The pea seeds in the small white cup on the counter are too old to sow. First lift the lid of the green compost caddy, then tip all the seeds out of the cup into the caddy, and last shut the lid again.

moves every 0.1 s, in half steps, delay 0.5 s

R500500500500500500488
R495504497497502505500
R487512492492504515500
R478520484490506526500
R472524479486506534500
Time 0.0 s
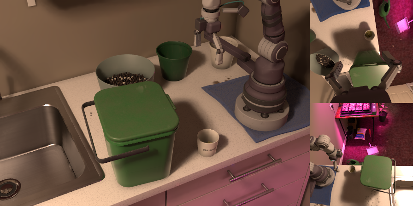C537 R533634482500600500543500410092e573601503

R469528474483506539500
R465530476480508542500
R464530478482508543500
R462530479482510543500
R463530476485508545500
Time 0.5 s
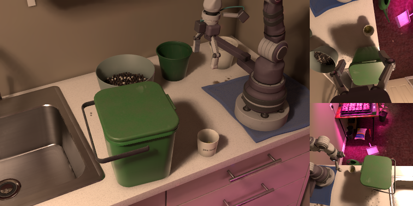C537 R530637480490599496541501409080e575601504

R463532476485508545500
R465534476485508545500
R465536478486508542500
R470540480488506533500
R476546485491504524500
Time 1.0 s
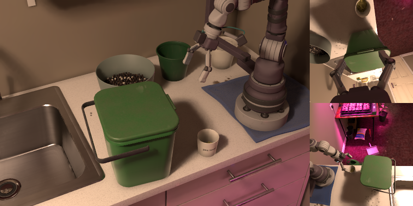C537 R523643475460590485535500406080e581600508

R484540490494502514500
R492524494
hold
hold
hold
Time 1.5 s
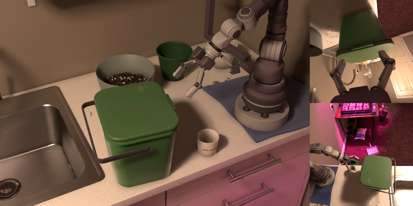C537 R515651470435573480530500404080e581600508

R496510499
R491518497
R486526496
R486528496
R487528498
R489524497
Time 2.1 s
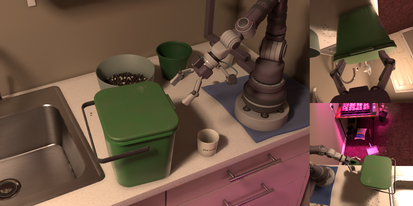C537 R514655469431570479529500404080e579600504

hold
hold
hold
hold
R500500500500500500483
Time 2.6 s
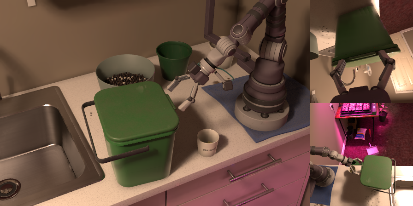C537 R511659468431570479529500404080e577601500

hold
hold
hold
hold
hold
hold
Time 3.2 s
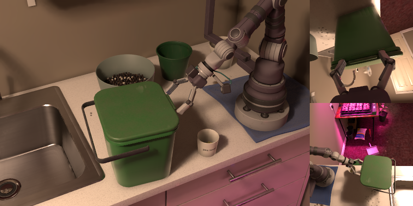C537 R510662468431570479529500404080e575602499

R500500500500500500490
hold
hold
hold
hold
R500494500
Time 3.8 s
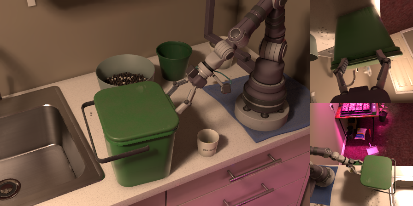C537 R510662468431570479529500404070e575602499

R499484498
R497472499
R497460499
R495448497499500503500
R491438497
R482428495499500504500
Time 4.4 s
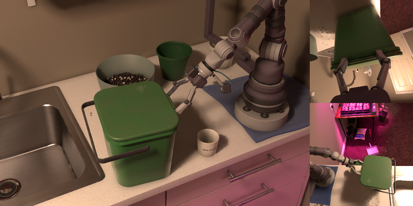C537 R510662468431570479529500404069e576602499

R475422493498500507500
R463412491497500509500
R453406486495500512500
R439404482495500516500
R427404477492500520500
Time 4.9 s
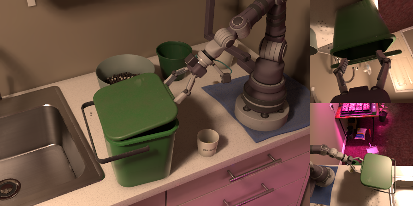C537 R509652468431569479529500404070e578601502

R417412476491500524500
R412422474490500528500
R414438473491500530500
R416452474491500530500
R423464476490500528500
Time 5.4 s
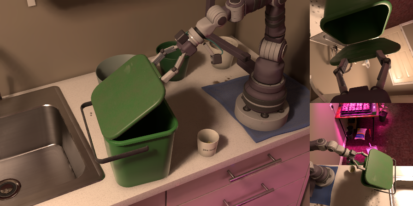C537 R500633465426564478529501404070e576601501

R433474480492500526500
R456484487493500519500
hold
hold
hold
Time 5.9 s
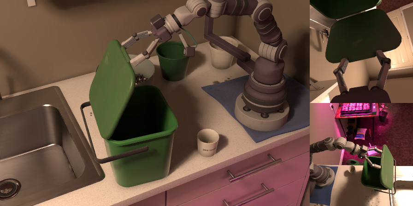C537 R482618460416547475529500404070e564607493

hold
R486500494497500509510
R470500491495496516505
R456506487492492526500
R450512487489486531500
R452514488488482535500
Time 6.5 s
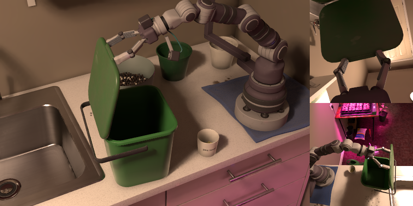C537 R475616458411538473529500404070e557613491

R462510491487480531500
R490506503493484517500
R523504514500490500500
R556504524507494483500
R575510530512496471500
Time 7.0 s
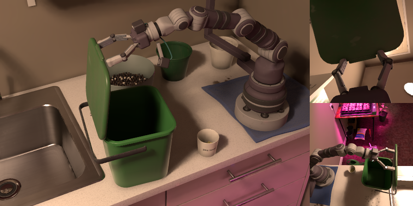C537 R470616456409528470531500405075e553617490

R581518529516492465500
R579528525519488462500
R573534518521484460500
R568538514523482459500
R563540511523482461500
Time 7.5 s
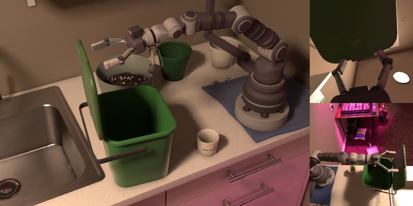C537 R468618457410516459542500409075e555614493

R559542508526480462500
R557544507526480464500
R555544508526480464500
R557544507526480464500
R557544507527480466500
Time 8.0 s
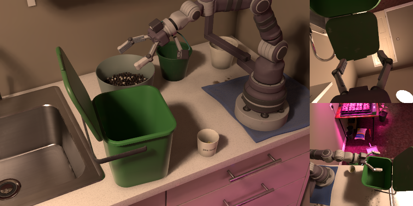C537 R484624462422544455550500413075e565605500

R555546508529478467500
R554546506529478467500
R554546506530480469500
R554546506530480469500
R554546506533480471500
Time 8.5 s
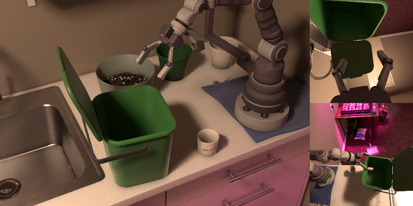C537 R496633463444570456562500421075e566604501

R554546506533480471500
R552546504533480473500
R550548505534480474500
R547548504534478476500
R543548503536480476500
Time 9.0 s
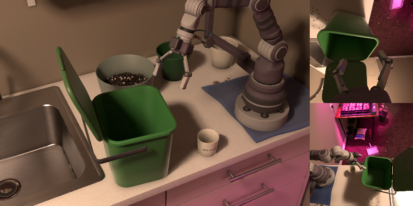C537 R508642464468589466573500432075e564605501

R540548502537480478500
R539550502537480478500
R536550501538480480500
R532550500538480481500
R529550499538480481500
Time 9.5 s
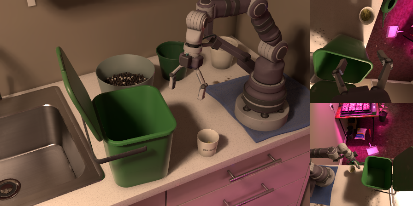C537 R519653465491599487583500444075e562607497

R527550500539480483500
R527554500539480483500
R525558500539480485500
R523566501538482488500
R521572500534486489500
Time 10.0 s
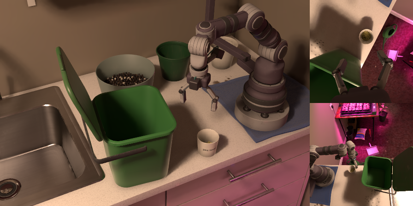C537 R527663466506599514590500457075e559613489

R515574500527490493500
R506568500517496494500
R503548501
R500524500
R500508500500500500500
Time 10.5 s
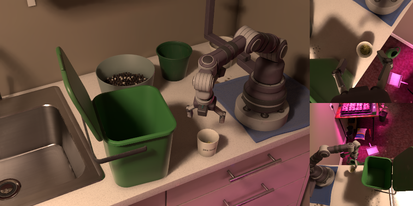C537 R533675465513589544596500471075e557624479

hold
hold
hold
R502522506500500500509
R502546514
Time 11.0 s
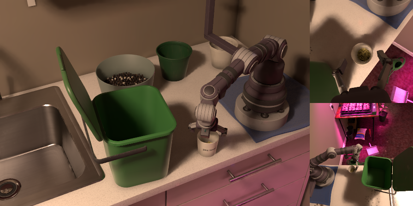C537 R535688466515582555597500474075e555635474

R504566520
R505572522
R504566520
R504554518
R501534510
hold
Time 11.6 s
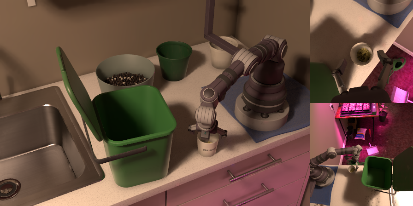C537 R535691466515582555597500475078e556636474

hold
R500500500
hold
hold
R500500500500500500471
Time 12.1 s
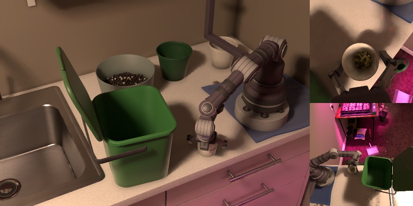C537 R536704470515582556597500475084e556641472

hold
hold
hold
hold
hold
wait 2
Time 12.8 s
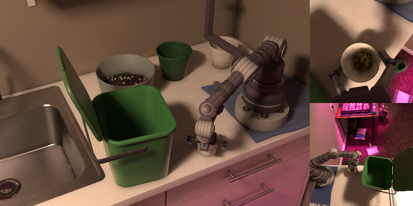C537 R535704471515582555597500475083e556641472

R500500500500500500493
R500500500500500500504
hold
hold
hold
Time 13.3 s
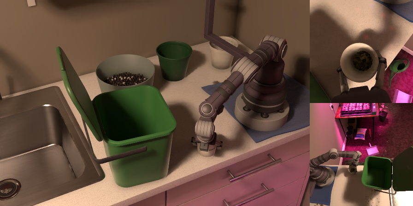C537 R535704471515582555597500475058e556641472

hold
hold
R500480500
R500456500498500501500
R498428501494500502500
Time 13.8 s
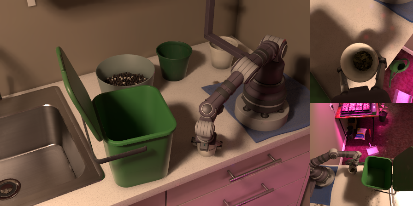C537 R535704471515582556597500475058e556641472

R496408499489502504500
R487394500479506507500
R481390500469510508500
R473396500463512510500
R469408502460514513500
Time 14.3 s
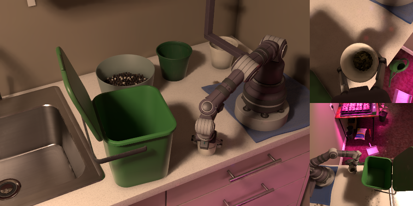C537 R535702471515582555597500475057e556639472

R466418500459514515500
R464424499459514515500
R461426498459514517500
R457430497459514517500
R455434496460514519500
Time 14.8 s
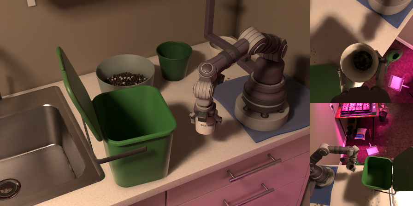C537 R532680470513591540595500470057e559621479

R452438494460514519500
R448442494460514519500
R443446493461514521500
R434454490461514521500
R426462486461514523500
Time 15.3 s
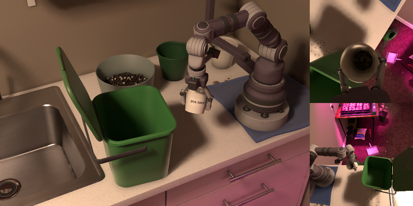C537 R526665470505599512592500461058e560611491

R415472483461516523500
R405480480462516525500
R400488476462516527500
R398492470462514527500
R405494466463512529500
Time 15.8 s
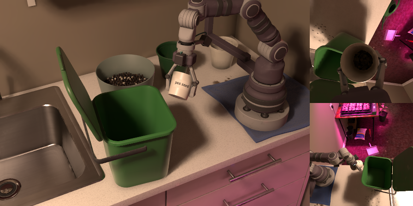C537 R513651468489597480587500451058e558609500

R414492462463510529500
R430490458463506529500
R444488455463504529500
R457486457465502528500
R469486462467500527500
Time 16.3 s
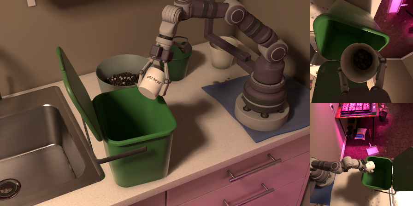C537 R494647464469585457581500442058e549615503

R478484471467500527500
R488482481468500525500
R495480491470500524500
R499478498472500524500
R503476503471500522500
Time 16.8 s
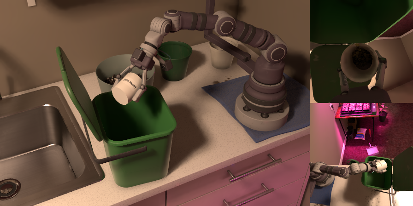C537 R479645456451562438578500438058e544623502

R504474507471500522500
R507474508471500522500
R507474508475500521500
R506476506478500517500
R504480507483500514500
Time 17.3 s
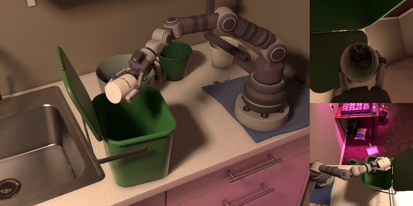C537 R476641452442536427578500438058e546619503

R503488503488500508500
hold
hold
hold
hold
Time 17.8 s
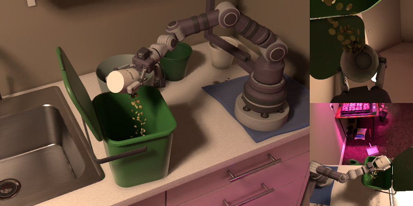C537 R477635453438512422578500438057e547617505

hold
hold
hold
R501506504508500493500
R504514507517500486500
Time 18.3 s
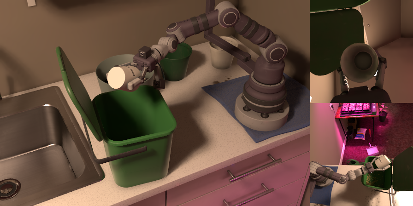C537 R478634454438505422578500438057e547617506

R507520510527500479500
R510526511534500474500
R513526513538500473500
R517526513537500471500
R526524515537498471500
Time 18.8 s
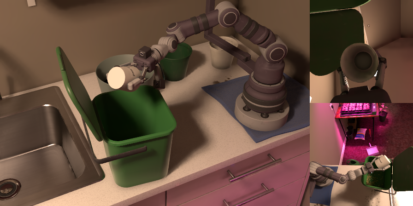C537 R478634454438507422578500438057e547617506

R534520514537496471500
R543518516539494471500
R550514518539492471500
R558510517539490473500
R562510518539488473500
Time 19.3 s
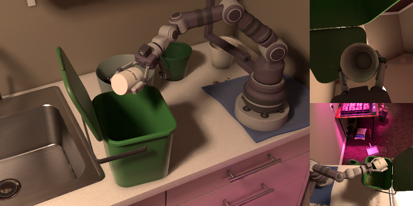C537 R480639456442535427579500438057e550614505

R566510516538488473500
R569512518538488473500
R568516516540488474500
R568520516541488476500
R566526515541488476500
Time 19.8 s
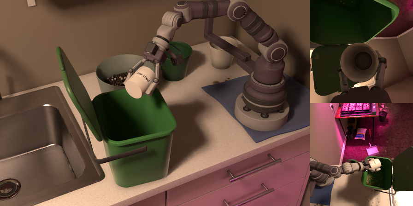C537 R489643459456565439581500442057e553612504

R564532515541486476500
R561536514541486476500
R559540515541488478500
R559544513543488478500
R557548513544488480500
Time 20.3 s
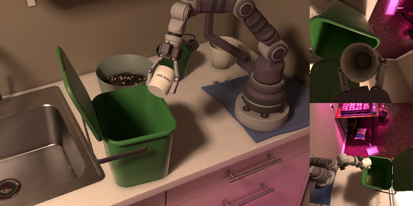C537 R502645463473585456585500448057e556609503

R552554513542488480500e502516460
R548558512543488482500
R545562511543488482500
R543566509544488481500
R541572510543488484500
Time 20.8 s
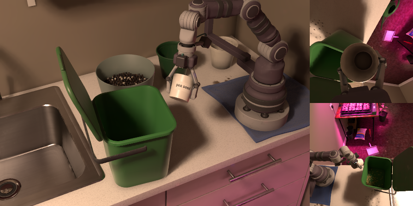C537 R516653466492599485590500457057e558609498

R538578509544488486500
R536588507544488486500
R532600509542490487500
R527610506536490488500
R520614504527494491500
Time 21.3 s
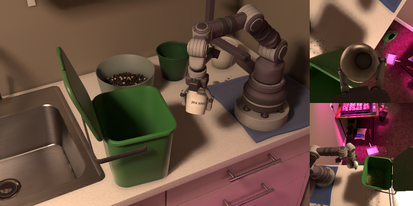C537 R527666469506598517594500465057e559613488

R511602503517496494500
R505586503510498499500
R502564499
R500544500
R499524498500500500500
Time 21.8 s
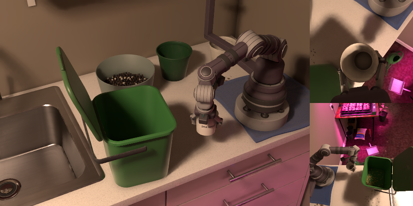C537 R534683470513588546596500472057e558626476

hold
hold
hold
hold
R500500500500500500521
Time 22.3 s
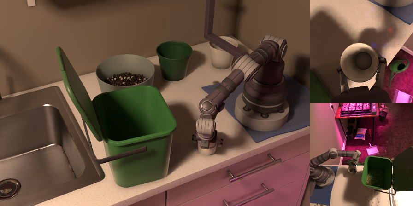C537 R536702471514582556597500475057e556640472

hold
hold
hold
hold
hold
hold
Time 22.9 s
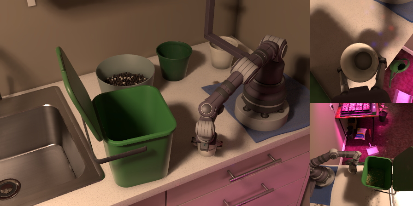C537 R536704470514582556597500475058e556641472

hold
R499492498
R498476492
R496452487498500501500
R493430479496500501500
R490410476490506503500
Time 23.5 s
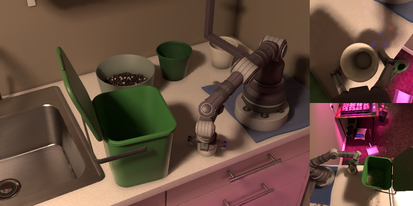C537 R536704471514582556597500475079e556641472

R485394473485514505500
R480390477477522507500
R476400485473528509500
R473416494472532511500
R472428498471534514500
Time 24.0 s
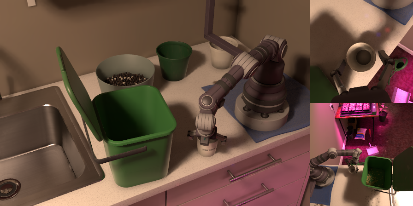C537 R535696468514583554597500475080e556638473

R468436500471536516500
R467440502472536517500
R463444503474536517500
R459448505475536519500
R456452506475536521500
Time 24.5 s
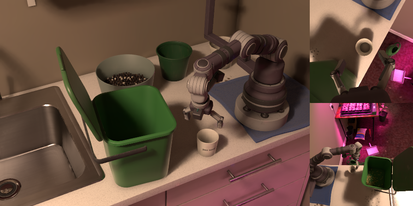C537 R530675464517592536591500458079e554626480

R454456506476536523500
R452460507478536524500
R447464506479536526500
R445470505481536525500
R442476504483536526500
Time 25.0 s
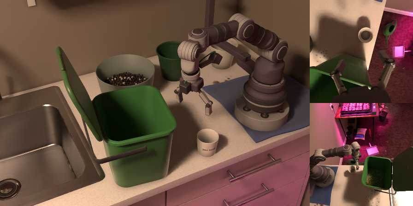C537 R522662465511599513576500435079e554618488

R441482504485538526500
R438490503486538528500
R435510502488536527500
R434536498490530526500
R449560498493522523500
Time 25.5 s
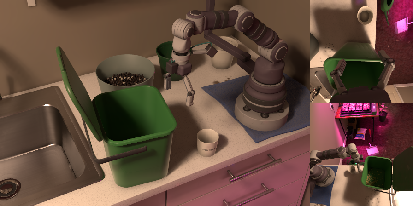C537 R512655466494600496556500417079e554615493

R472576498495514516500
R501568504497506509500
R529544512
R546518519
R555506520
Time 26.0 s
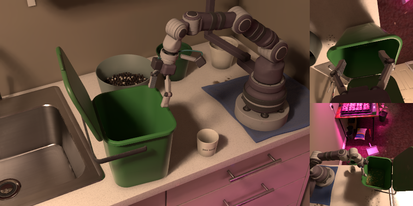C537 R498656466473596491533500406079e553616493

R558502523
R560502525
R559502525
R554502523
R540502519
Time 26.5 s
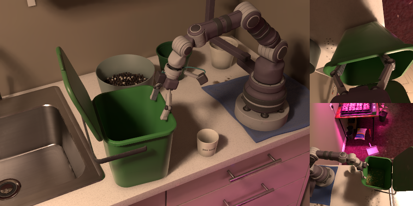C537 R501667468467594490529500404079e558612492

R525502511
hold
hold
hold
hold
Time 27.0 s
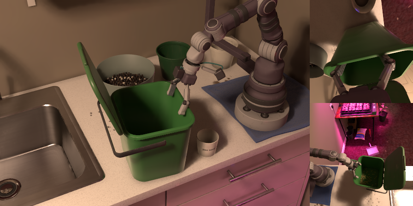C537 R513667473467594490529500404080e568605496

hold
R492476496498500507500
R484452495495500516500
R472428490492500526500
R462418487490500533500
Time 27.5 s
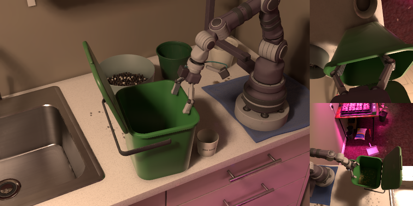C537 R515667474468594490529500404080e570603498

R451418484489500539500
R443424480488500542500
R438430478487500544500
R436434477487500544500
R436436477487500544500
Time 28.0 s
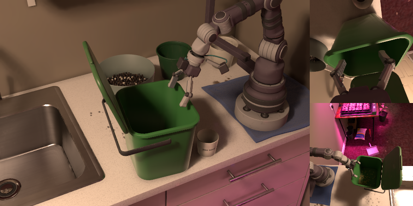C537 R512659473458590487529500404080e572602499

R433438475487500544500
R433438475487500544500
R431436476485500545500
R431436476485500545500
R431436474487500544500
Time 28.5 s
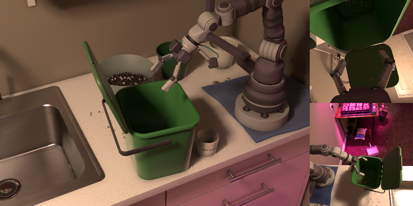C537 R499643469433572480529500404079e573602500

R431438474487500544500
R433438473487500544500
R435440475486500542500
R440444475488500540500
R447452479490500535500
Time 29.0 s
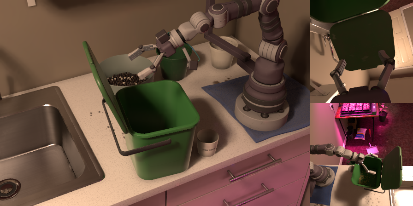C537 R485629463414545474529500404080e569604496

R457462484492500528500
R474476490495500518500
hold
hold
hold
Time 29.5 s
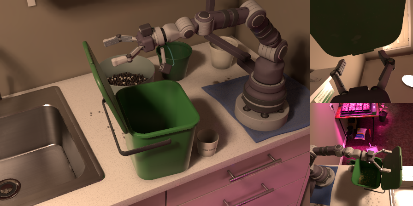C537 R471616458405514472528500404080e560611491

hold
R493506498499498503500
R486510496
R480512496497498505500
R478514497497500505500
R480514496498500507500
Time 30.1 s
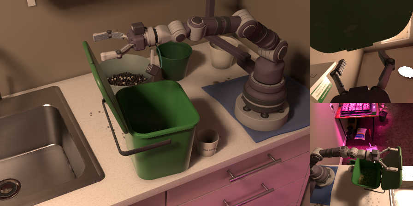C537 R466612456404503472528500404080e555616489

R482512495
R489508497
hold
hold
hold
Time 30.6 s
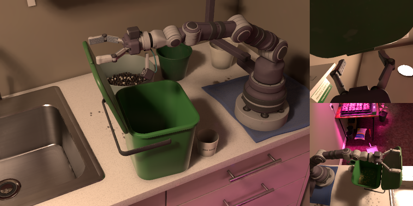C537 R463614456404500471529500404079e552619488

R500500500500500500484
hold
hold
hold
hold
hold
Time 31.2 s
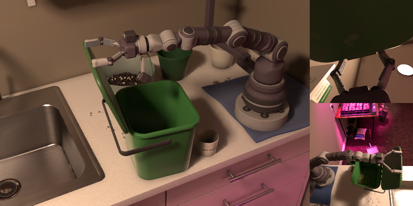C537 R461616455404499471529500404080e550623488

hold
hold
R507496502501500496490
R516494505503500489500
R528490508505500482500
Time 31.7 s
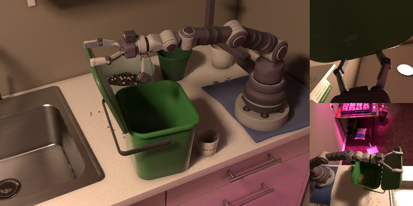C537 R461616455404499471529500404070e550623488

R537488511507500477500
R549488514509500470500
R558488517510500465500
R570492522511500461500
R578496525512500458500
R586504527513500456500
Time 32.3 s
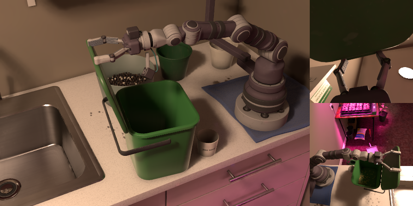C537 R464615456404506471529500404070e552619489

R593514529515500455500
R600528531514500453500
R605542531512500454500
R605556531513500456500
R605568531512500460500
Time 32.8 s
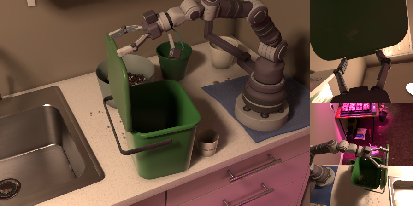C537 R478612460410533473529500404070e562609493

R598582529511500463500
R591592527509500468500
R579602525508500474500
R570606522508500479500
R556606518505500484500
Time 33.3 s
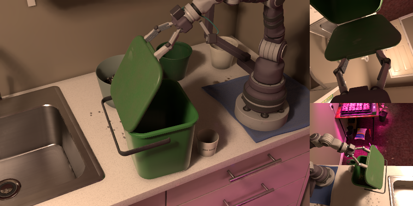C537 R500619467425562477529500404070e574602500

R544598513505500488500
R530586509
R521570506502500493500
R514554504
R509542503
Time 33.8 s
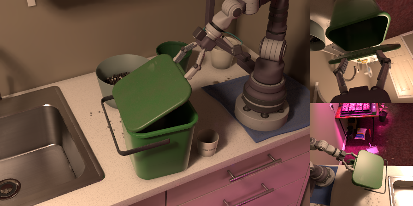C537 R517640472438577481529500404070e582599510

R505534503
R503528501
R503520501
hold
hold
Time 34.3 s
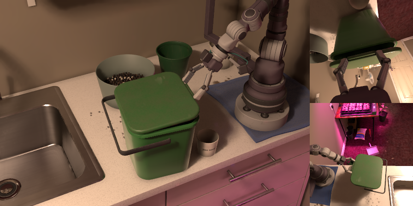C537 R523656474442579482529500404070e583599511

hold
R490506495
R478502490
R463502484
R456502481
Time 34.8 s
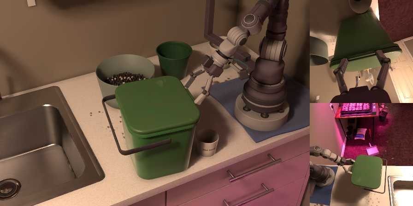C537 R523659474441579482529500404070e582599510

R452502480
R452502480
R454502481
R462502485
R475502489
hold
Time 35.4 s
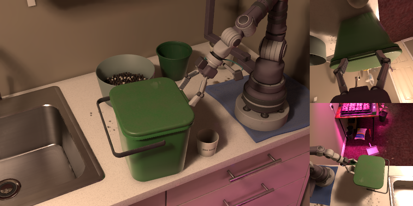C537 R519659472442580482529500404070e580600506

R495502497
hold
hold
R500500500500500500500
hold
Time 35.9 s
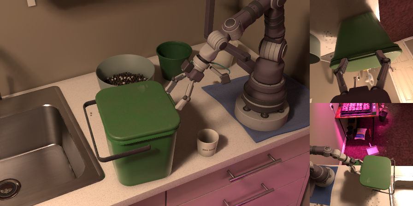C537 R510659468442580483529500404069e575602499

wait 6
R500500500500500500523
hold
hold
hold
hold
hold
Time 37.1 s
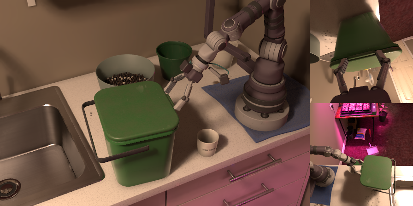C537 R509659468442579483529500404069e574602499

hold
R503496501
R507488502
R513474502503500495500
R518460503505500488500
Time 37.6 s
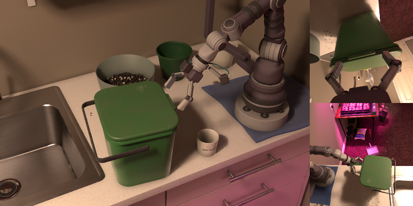C537 R509659468442579483529500404092e574602499

R518446505505500482500
R519436507507500477500
R514436506507500475500
R512442505507500477500
R509460503505500484500
R505478503503500491500
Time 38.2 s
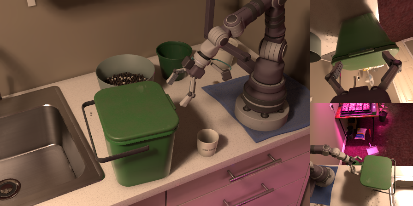C537 R511655468444581483529500404092e576601500

R503492501
hold
hold
hold
hold
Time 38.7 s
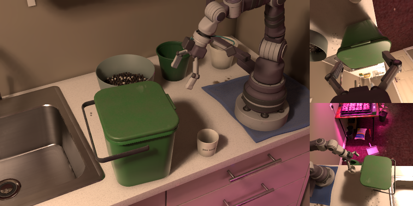C537 R514643469458590487529500404092e575601500

hold
hold
hold
hold
hold
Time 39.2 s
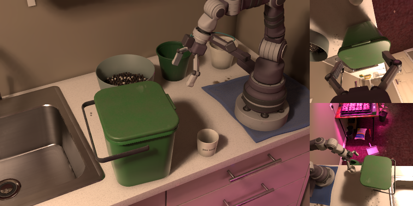C537 R515642470459591488529500404092e575601500

hold
hold
hold
hold
hold
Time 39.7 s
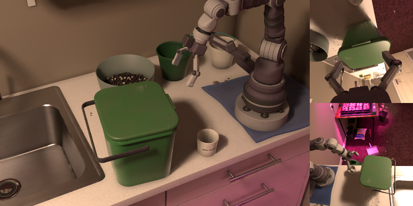C537 R515642470459591488529500404092e575601500

done
